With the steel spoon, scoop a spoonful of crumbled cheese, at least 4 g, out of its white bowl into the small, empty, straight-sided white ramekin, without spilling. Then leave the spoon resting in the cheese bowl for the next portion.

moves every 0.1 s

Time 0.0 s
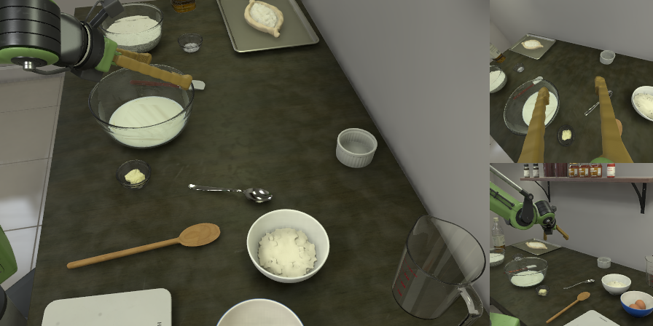C546 R465611419553563556574497433096e311497372

R499499499
R499501498
R499507498e518505498
R500515498e517514498
R499522499e519519498
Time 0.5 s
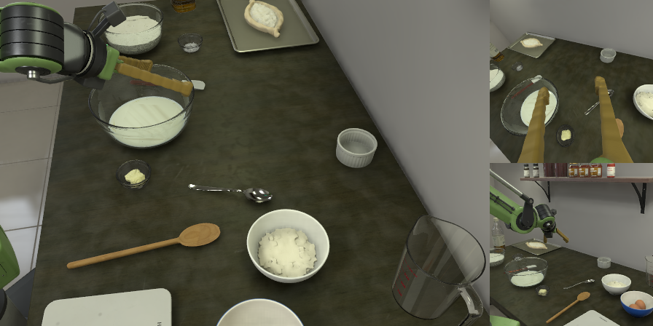C546 R465616419553564556574497433096e312500372

R499525499e522518498
R499525498e521517498
R500521498e519518498
R499519498e516519498
R499520499e516519498
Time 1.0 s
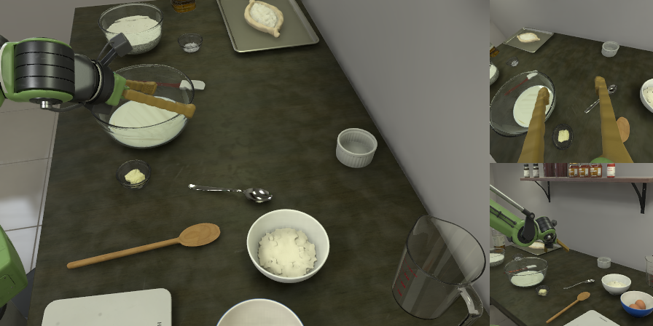C546 R465628419553564556574497433096e313511372

R499520498e517519498
R500519498e515519498
R499514498e511520498
R499507499e511512498
hold
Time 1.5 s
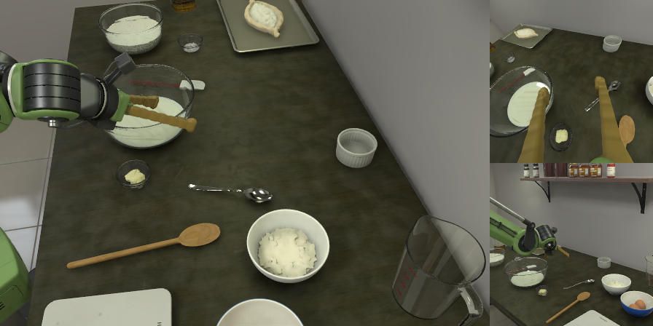C546 R464636419553564556574497433096e311522372

hold
hold
hold
R500500498493492492500
R500499498485482484500
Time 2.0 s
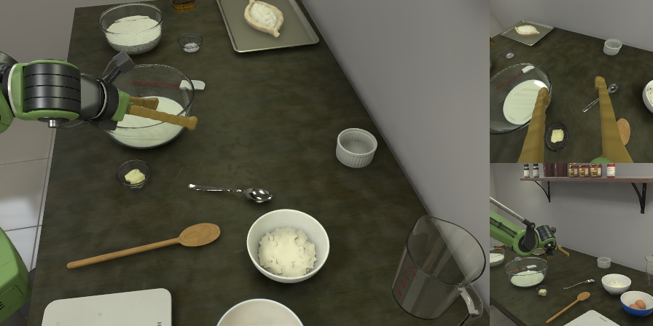C546 R465636419554563556579487440096e311522372

R499499499479475479500
R499499499476471475500
R499499498474469473500
R500499498474469473500
R500499499474469473500
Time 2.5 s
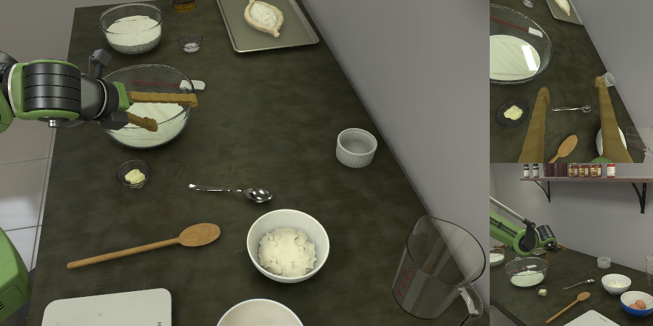C546 R465636419553563556576435502096e311522372

R499500499474469473500
R499499498474469473500
R499499498474469473500
R500499498474469473500
R499499499474469472500
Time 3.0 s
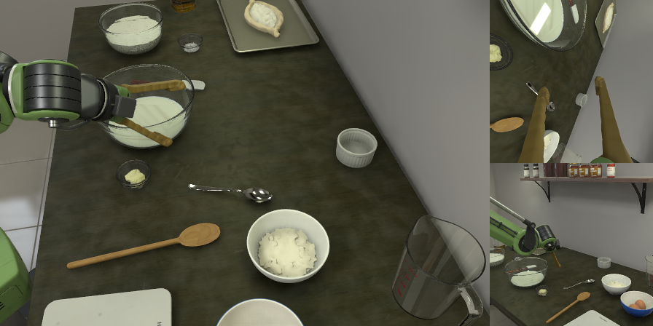C546 R465636419553563556519427565096e311522372

R499499499474469473500
R499499498473469473500
R500499498473469473500
R499499499474469473500
R499499499474469473500
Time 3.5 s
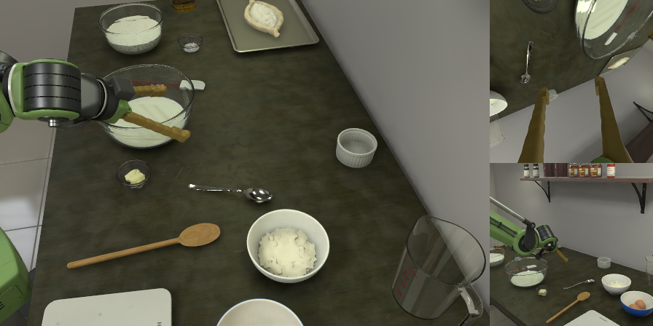C546 R465636419553563556448473581096e311522372

R500499498474468472500
R500499498474468473500
R500500498473469473500
R499499499475471474500
R499499499477472475500
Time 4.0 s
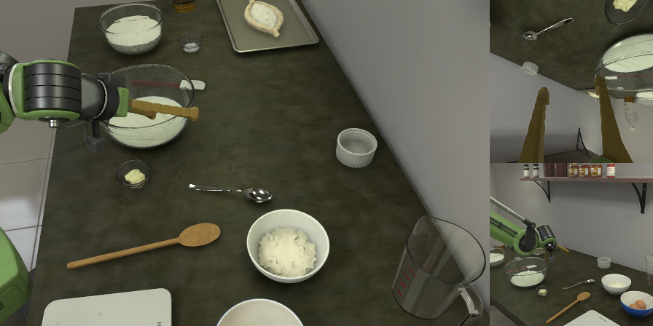C546 R465636419553563556415538537096e312522372

R499500498479478481500
R500500497481486489500
R501501497482491494500
R503502496483492495500
R504503495483492495500
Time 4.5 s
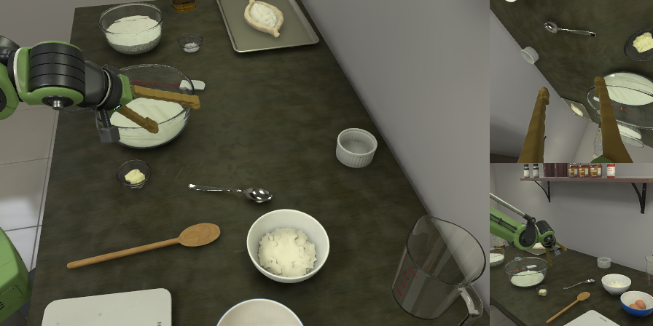C546 R466637418552572546419559500096e310522370

R506504494483492495500
R508505494483492495500
R509506493483492495500
R510508493483492496500
R510509493484492496460
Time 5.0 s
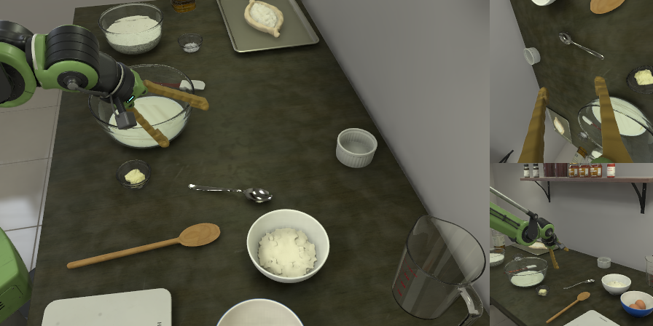C546 R471641415553579531427561469096e315521369

R511510492484492495460
R511510492483492495460
R511511492483491496500
R511512493483491496460
R511513492483491495460
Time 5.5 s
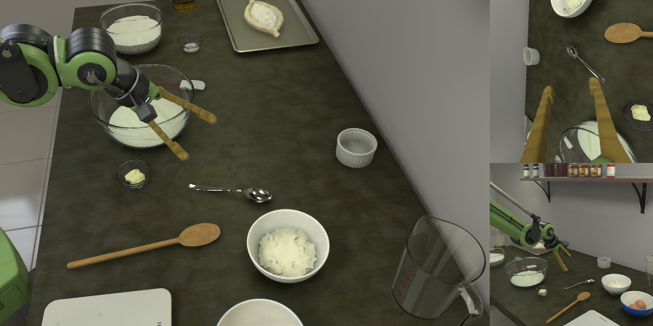C546 R477647412557581515439553441070e324520370

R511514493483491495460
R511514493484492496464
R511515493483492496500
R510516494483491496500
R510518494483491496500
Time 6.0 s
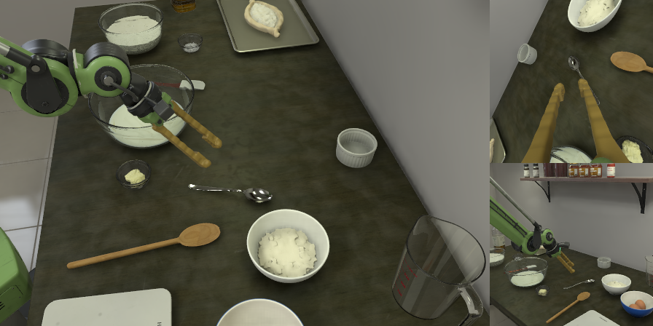C546 R483656409562578500455536418030e338519374

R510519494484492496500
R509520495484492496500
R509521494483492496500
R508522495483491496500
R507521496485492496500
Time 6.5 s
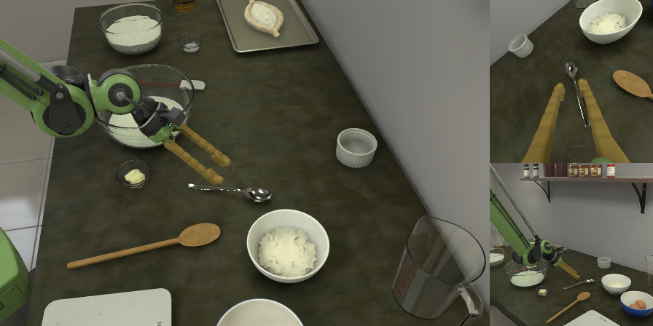C546 R488667406570571488471512405030e356521381

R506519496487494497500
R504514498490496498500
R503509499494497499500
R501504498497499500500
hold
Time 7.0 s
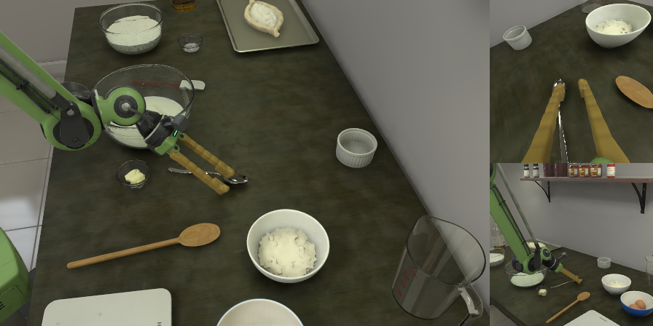C546 R490673406573566483477500403030e369524386

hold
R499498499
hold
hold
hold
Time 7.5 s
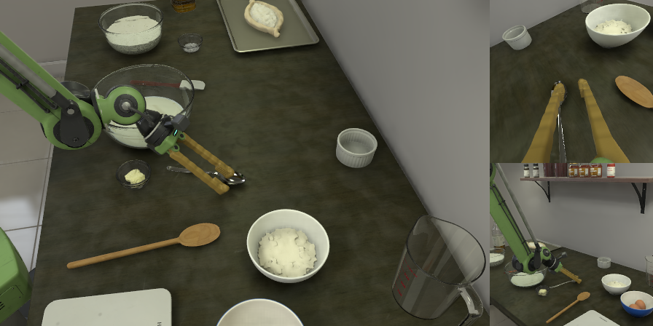C546 R489673406572567483477500403030e369524386

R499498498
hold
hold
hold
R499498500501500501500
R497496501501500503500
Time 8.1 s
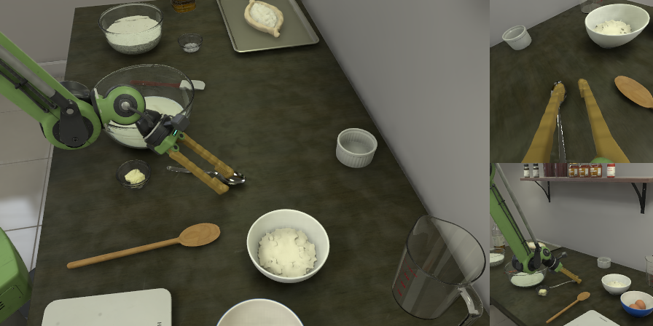C546 R489673406572567483476500403030e368524386

R494493503502500506500
R492492507502500509500
R487493512503501512500
R483494517504501514500
R480497518504501515500
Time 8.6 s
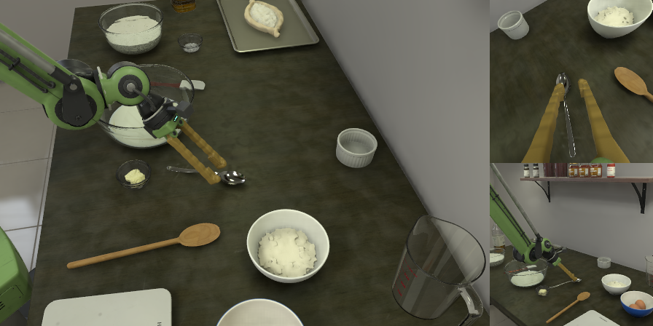C546 R484670411559580485475500403030e358521382

R480501518504501515500
R484505514504501513500
R489506509504501511500
R494505505503500508500
R497503502502500505500
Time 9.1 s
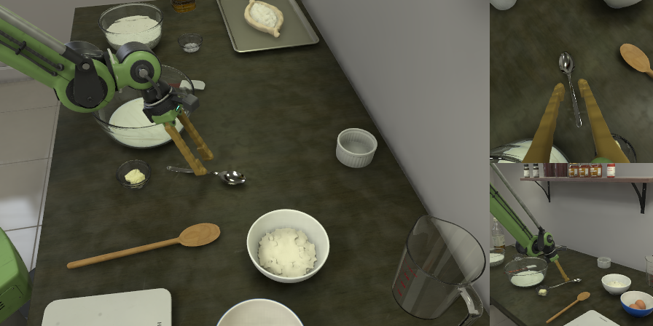C546 R477672418540591489474500404030e358521382

hold
R500500499500500501500
hold
hold
R499499499
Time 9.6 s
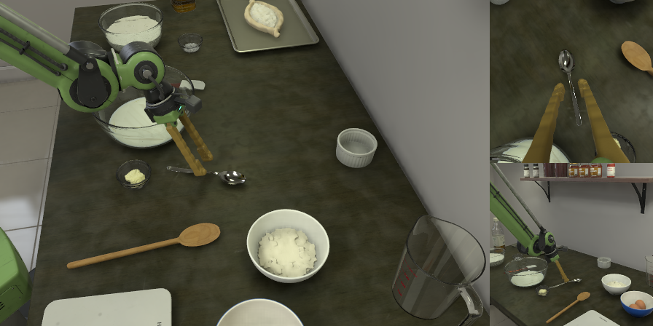C546 R476673418538592490474500404030e359521383

R499501500
R498503500
R498504500
R499505500
R499505500500501500500
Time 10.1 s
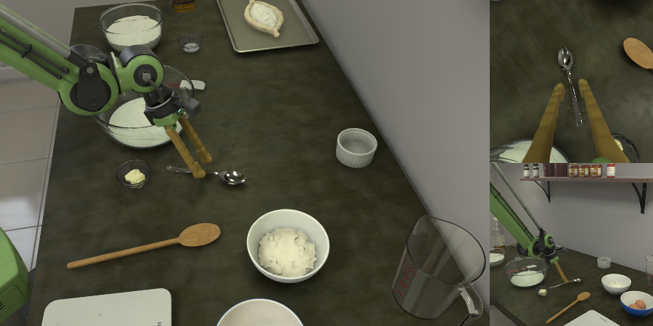C546 R476675418538592490473500404030e360522383

R500505499
R499504499
R500505499
R499505499
R500505499
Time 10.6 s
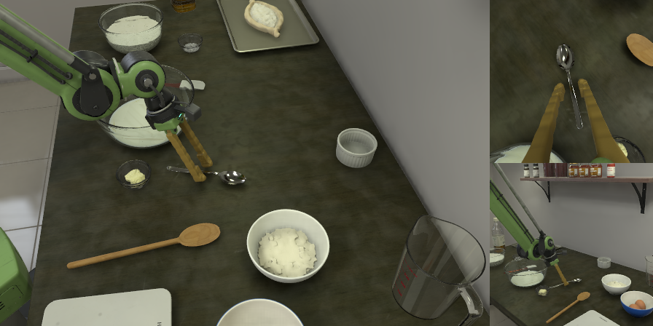C546 R476679418538592489473500404030e363522385

R500504499
R500504499
R499505499
R499499499
hold
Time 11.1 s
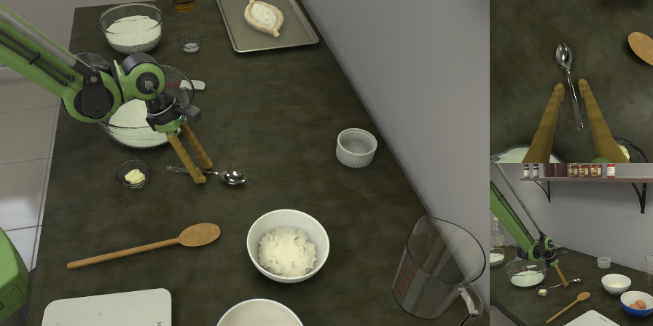C546 R476680418538592489473500404030e364523385

hold
hold
hold
hold
R500499499500500500490
R500499499500500500490
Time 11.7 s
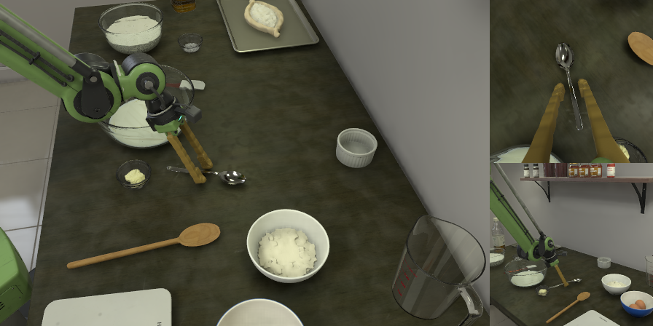C546 R476680418538592489473500404029e365523385

R500499499500500500470
hold
hold
hold
hold
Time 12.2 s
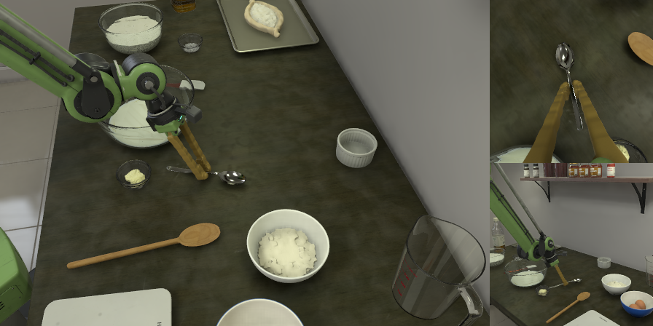C546 R476680418538592489473500404006e365523386

hold
hold
hold
hold
R499495499
R499490499
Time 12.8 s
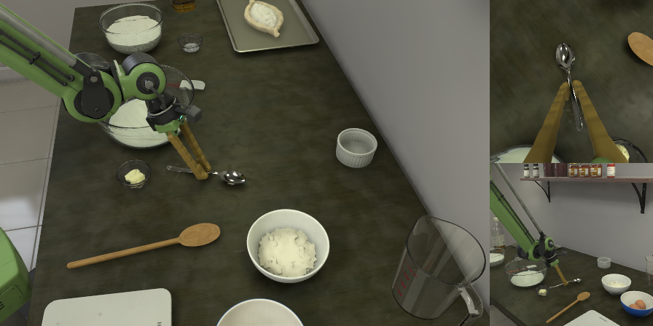C546 R476679418538592489473500404005e364523385

R499485499
R500483500
R500488499
R500495499
hold
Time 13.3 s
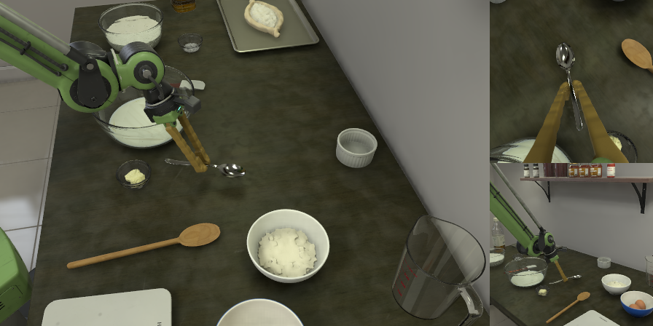C546 R476674418538592489473500404005e359521383

hold
R500495499
R500490499
R500483498501502500500
R502477496501504501500
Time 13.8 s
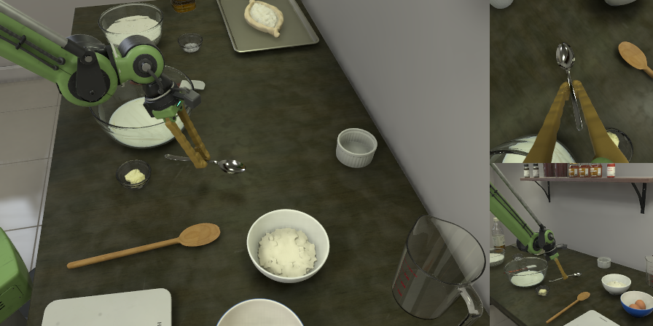C546 R476669418537592489471500404005e356521382

R505471491502506504500
R508468486503508507500
R511467477504509509500
R515467470505509511500
R517469463506509513500
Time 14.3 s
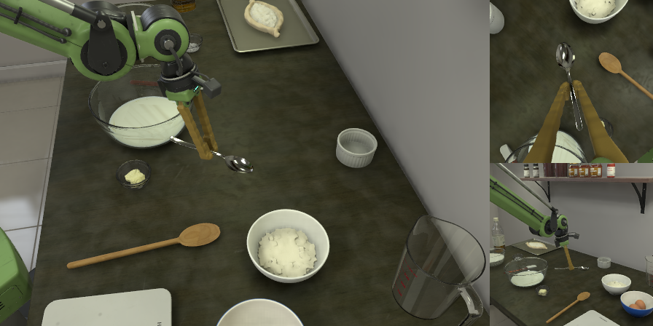C546 R482653407520598492457501410005e351520378

R519472460507510514500
R520477458508509515500
R520482460508508515500
R519488463509508515500
R518491467509508514500
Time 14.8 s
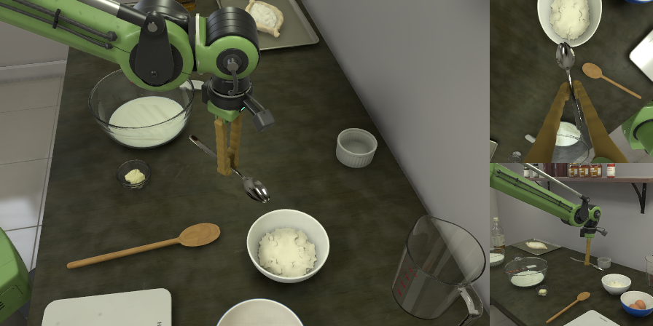C546 R492643388492599507443501418005e365522375

R516496472510507514500
R513499479509506513500
R511503485508505511500
R508504491507504508500
R505503495505502506500
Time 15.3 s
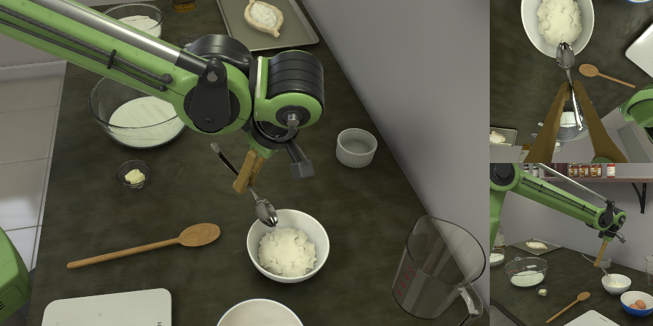C546 R499644379474594523435501424005e384529370

R502501497503501504500
hold
hold
hold
R500502499501500500500
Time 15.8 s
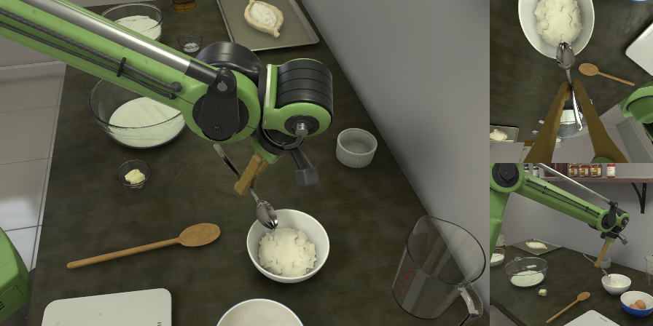C546 R499644379472593525435501424005e388530369

R500504499502501501500
R500508499502501503500
R500512499503500503500
R501517499502500503500
R502519498501501502500
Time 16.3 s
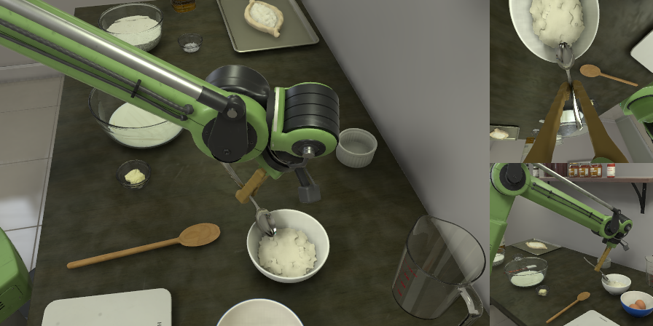C546 R500651379468590529434501425005e393533368

R503519497
R504518494
R507517492498500497500
R509516491495500494500
R510513490493500492500
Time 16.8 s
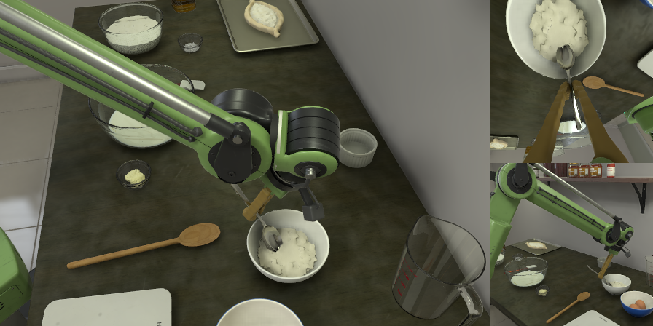C546 R503660376472593525434501425005e398535367

R512510488492500490500
R512508488491500490500
R510506489491500490500
R509504491491500490500
R507501492491500489500
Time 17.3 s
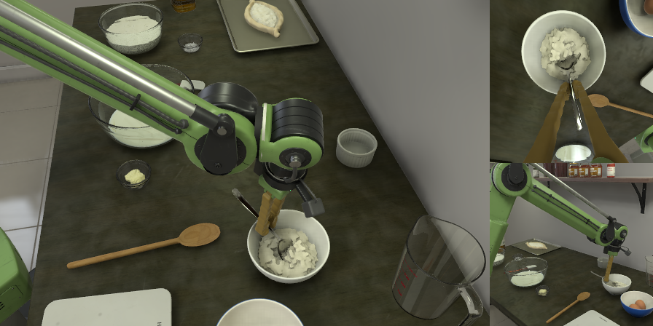C546 R509664371489599510434501425005e394533369

R507500494490500489500
R505498494491500490500
R504497495491500490500
R503496496491500490500
R501496499491500489500
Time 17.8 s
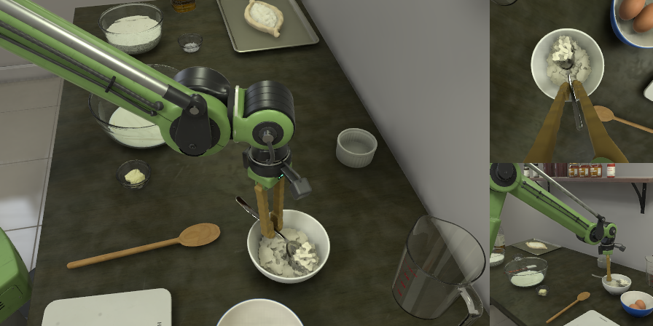C546 R512663369508599494434500425005e386529372

R499495499491500490500
R497493501491500490500
R496492503491500490500
R494490504492500490500
R493489505492500490500
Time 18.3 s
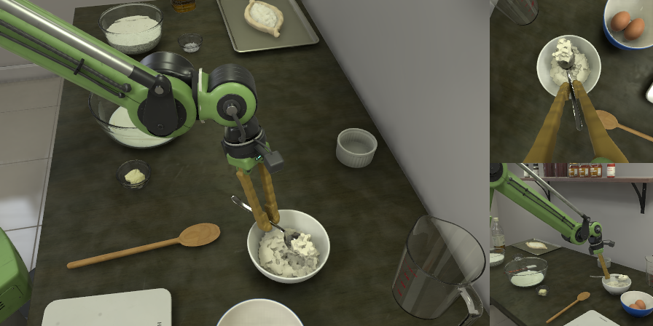C546 R510660370526594478434501425005e376525375

R493491505493500492500
R494493505494500493500
R495496502496500495500
R496497501497500497500
hold
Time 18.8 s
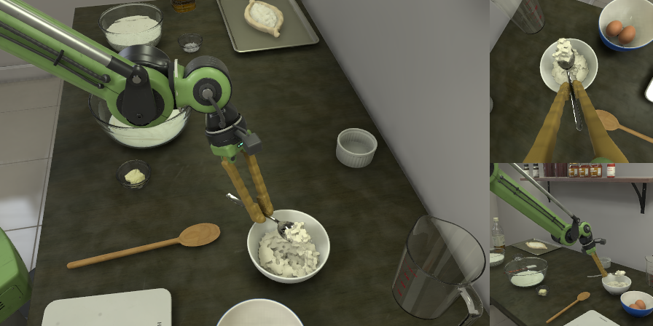C546 R507657372534589470434500425005e369523377

R500499500
hold
hold
hold
R500499501
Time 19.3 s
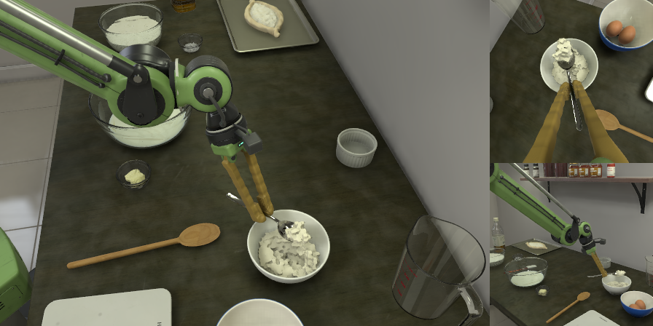C546 R508658372534589470434500425005e369523377

R502499503500499500500
R504498508500497500500
R506498513500496500500
R509498519500495500500
R513498523501494500500
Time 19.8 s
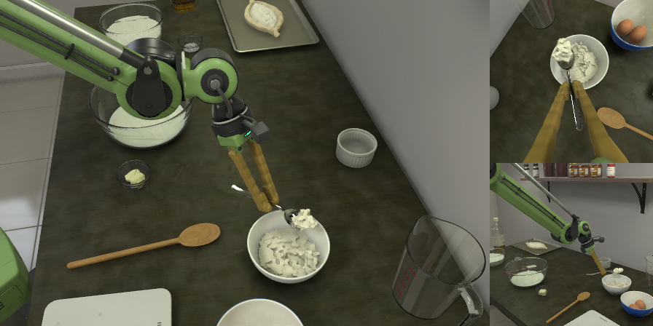C546 R511657379536589472439500421005e371524378

R515498529501493500500
R518498534501493499500
R520499537500493499500
R520499538500493500500
R521500538501493500500
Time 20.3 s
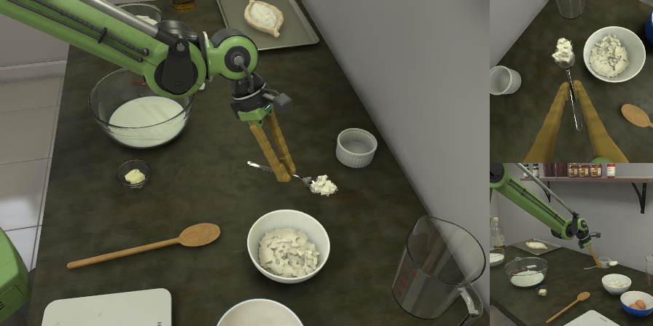C546 R521657398539589477449500414005e378526383

R521500538501493500500
R521501538501493499500
R521501539500493499500
R522502539500493500500
R521503538501493500500
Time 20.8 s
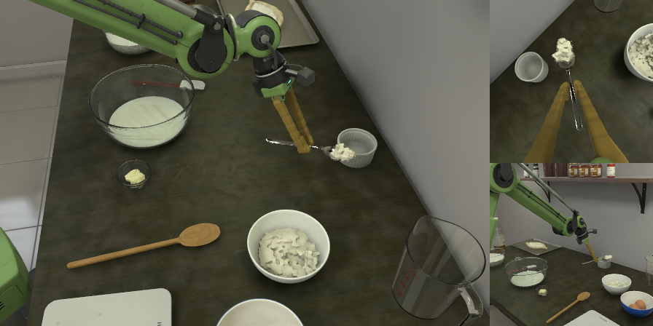C546 R533658419541589481460499409005e388531390

R520505536501493500500
R519505534501492499500
R518506530501493499500
R514505524501493499500
R511506518500494500500
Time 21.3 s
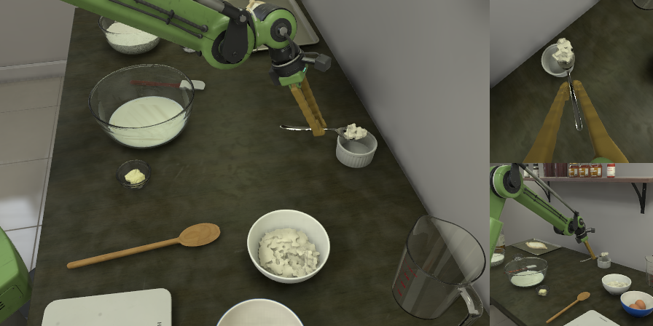C546 R542662435543589487472500404005e397537396

R508505513500495500500
R505504508500497500500
R502502504501498500500
R500500502
hold
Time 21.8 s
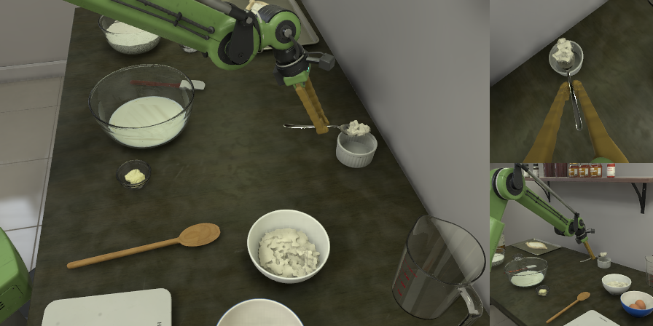C546 R544664439544589490476501403005e399539398

R500499499
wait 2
R499498500501499501500
R499498500504499502500
R499498500508500504500
R499498501512500506500
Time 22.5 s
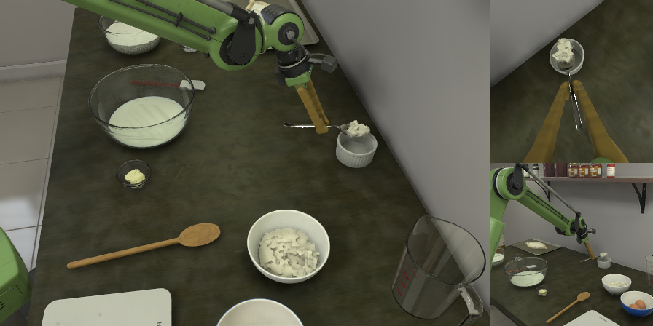C546 R544664439541591495476505403005e400539397

R499498502515500508500
R500497502516501509500
R500497502517502510500
R500496502517502510500
R501495501517503510500
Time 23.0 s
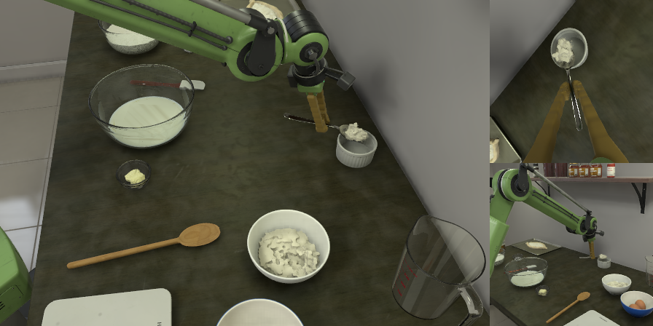C546 R544663441525595521471528408005e404540391

R501495501517504510500
R502496500516504510500
R502495500516505509500
R502494501516506510500
R503493500516507510500
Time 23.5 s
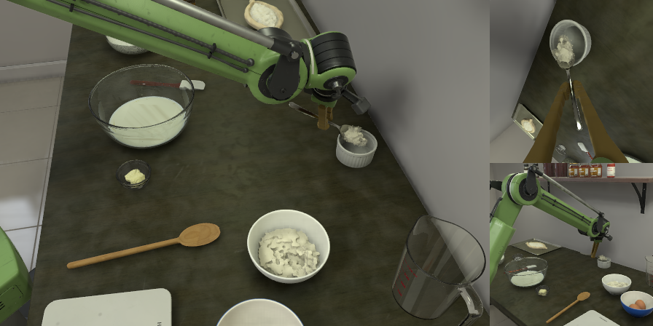C546 R545660441512588546457546423005e411544386

R505494500515507510500
R504494499515507510500
R504494500515508510500
R505494499514509510500
R506493499514509511500
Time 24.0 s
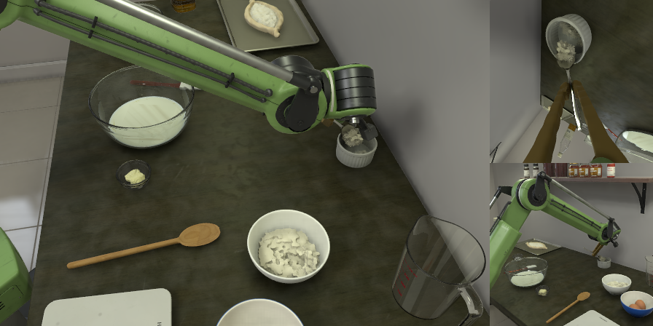C546 R548658442505575566438554444005e418549382

R507493499513510511500
R507493499513510511500
R506492499512510510500
R507493498510510509500
R506494498509509508500
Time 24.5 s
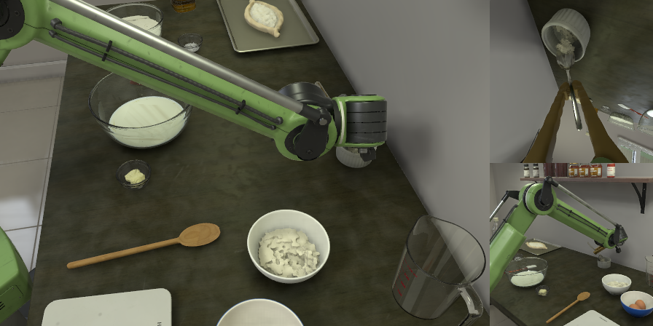C546 R551655442505560580419550468005e423553378

R504496499506507506500
R503497499504504504500
R501497499502502502500
hold
hold
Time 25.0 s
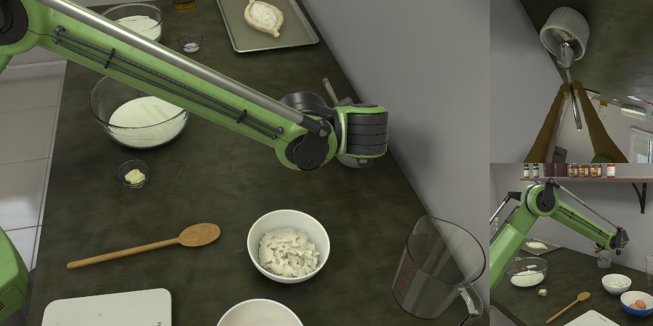C546 R553654441507554584414546477005e424554377

hold
hold
hold
hold
R498496500499499499500
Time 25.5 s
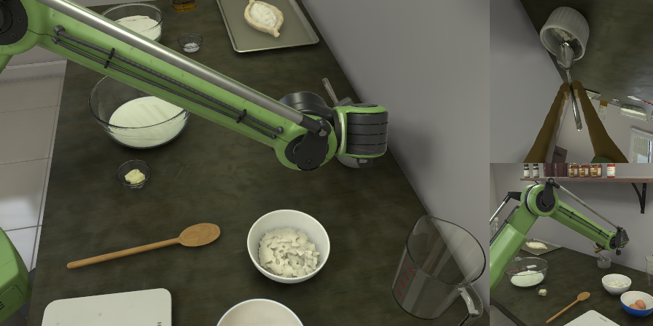C546 R553654441507554584414546477005e424554377

R497493499498499498500
R495489497496498497500
R493485493494496496500
R488483487491495495500
R483483478489494494500
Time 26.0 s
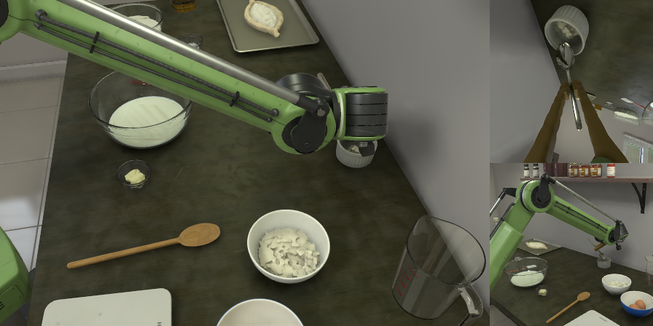C546 R550648439506562579418548468005e418549377

R477485468487494494500
R474487460486494494500
R472491455486494495500
R471494452486495496500
R471497451486496497500
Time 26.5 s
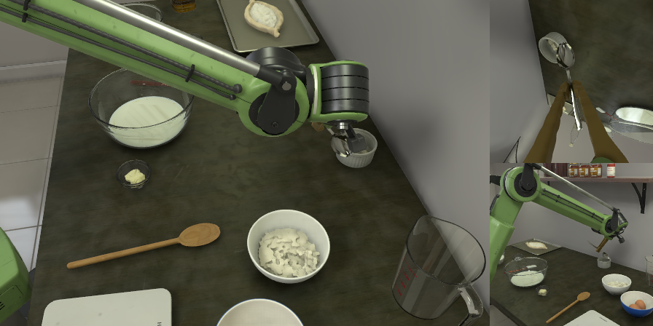C546 R537643419506578563427546449005e403538373

R471498450486496497500
R472501451485496498500
R472502450485497498500
R472504450484497499500
R473505450483498499500
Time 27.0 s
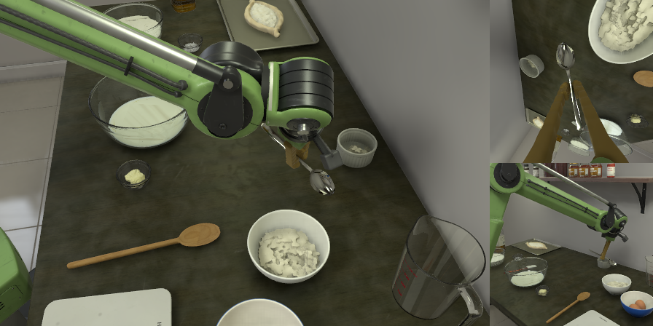C546 R522644393507591541433535435005e388530370

R474508452481498500500
R475510456481498500500
R480513464481499501500
R485514473482500501500
R491515484484500502500
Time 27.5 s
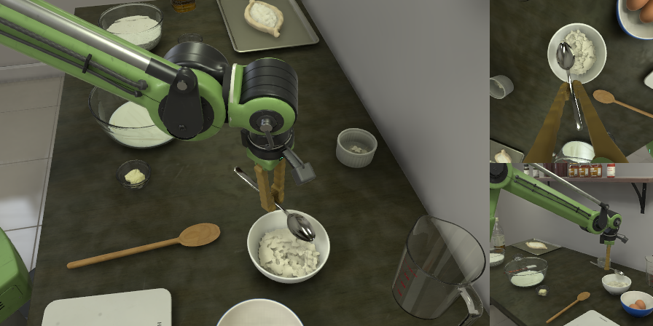C546 R511650372507599511435512425005e379526370

R495513491487500502500
R498510496491501501500
R499506499495501500500
R500502500498500500500
R500500499
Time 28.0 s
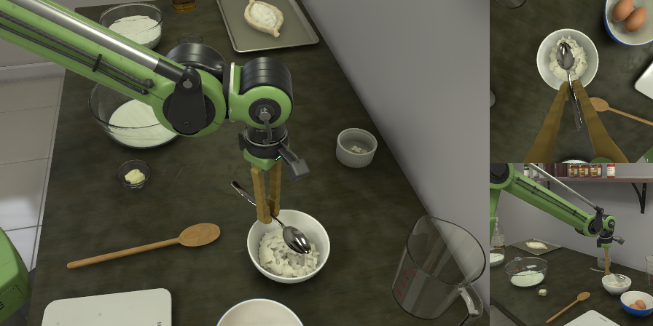C546 R510655370505600496434500425005e381527372

hold
hold
R499502499
R499505499
R500510499
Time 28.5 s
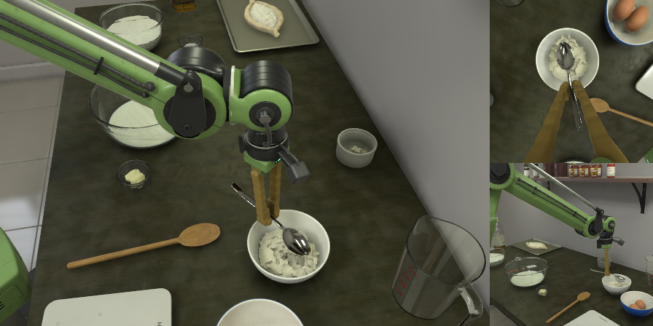C546 R510656370505600496434500425005e381527372

R500513499499499500500
R500515499
R499515499
R499513499
R499511499
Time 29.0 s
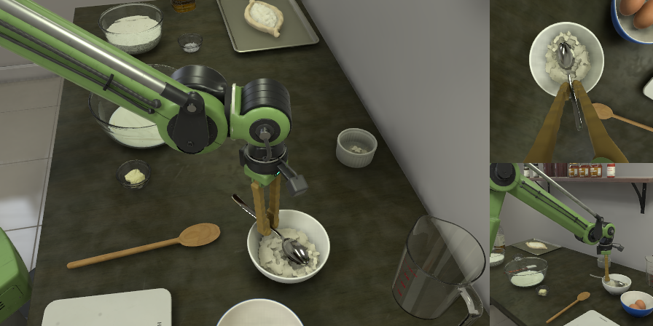C546 R510664370505600495435500424005e385529372

R499508499
R500505499500500499514
hold
hold
hold
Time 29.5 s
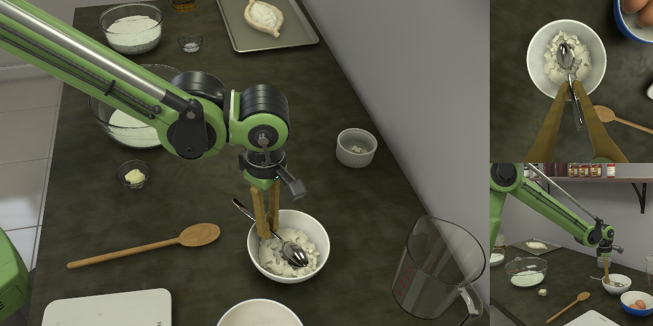C546 R510666370506600495435500424005e387529372

hold
hold
hold
hold
hold
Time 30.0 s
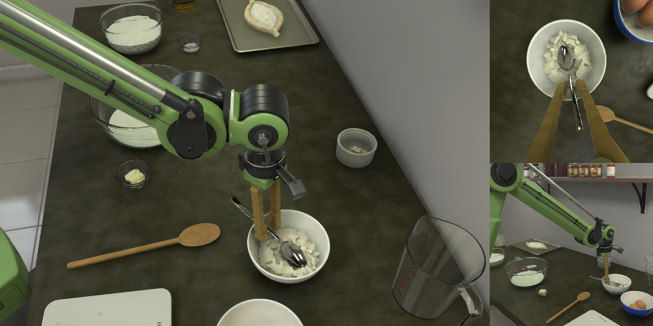C546 R510666370506600495435500424020e387529372

hold
hold
hold
hold
R499495499
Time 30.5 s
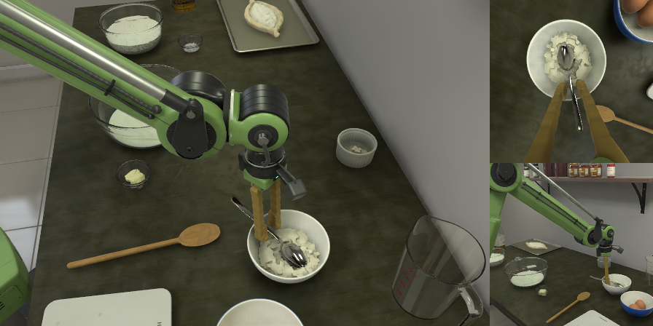C546 R510666370506600495435500424020e387529372

R499489499501500500540
R499480499
R499471500500500500500
R499462500
R498458500
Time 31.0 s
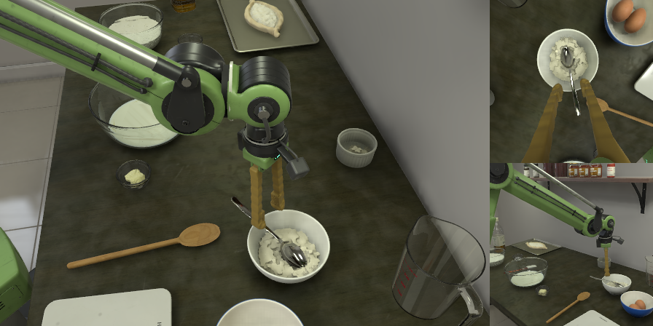C546 R510652371506600495435500424043e380527372

R498460500
R498466500
R499476499
R499485499
R500493499
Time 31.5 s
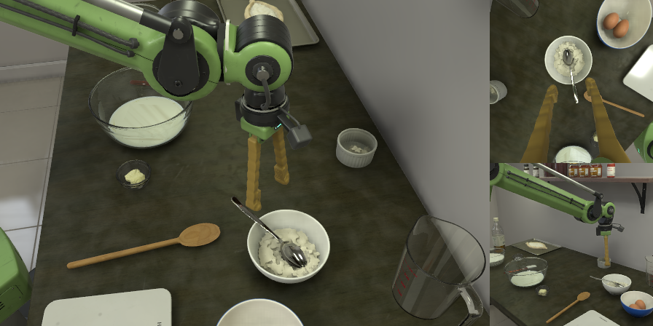C546 R509639371506600495435500424060e373524373

hold
hold
hold
hold
hold
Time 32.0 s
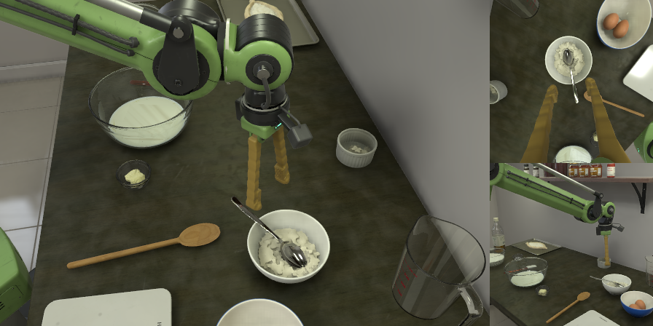C546 R509639371506600495435500424060e373524373

hold
hold
hold
hold
hold
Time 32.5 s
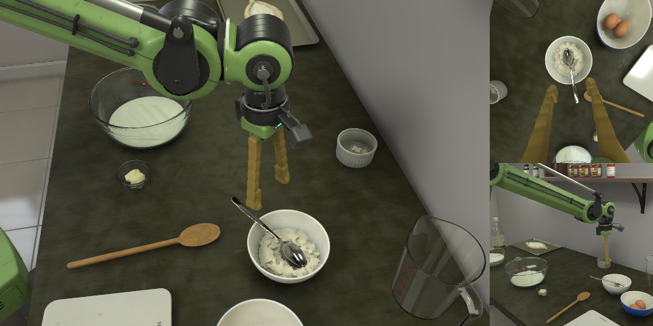C546 R509639371506600495435500424060e373524373

hold
hold
hold
hold
hold
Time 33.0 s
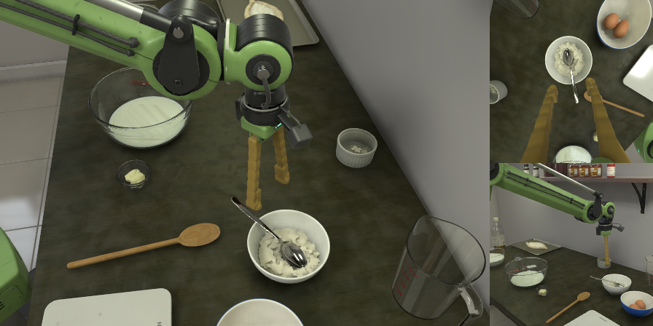C546 R509639371506600495435500424060e373524373

done
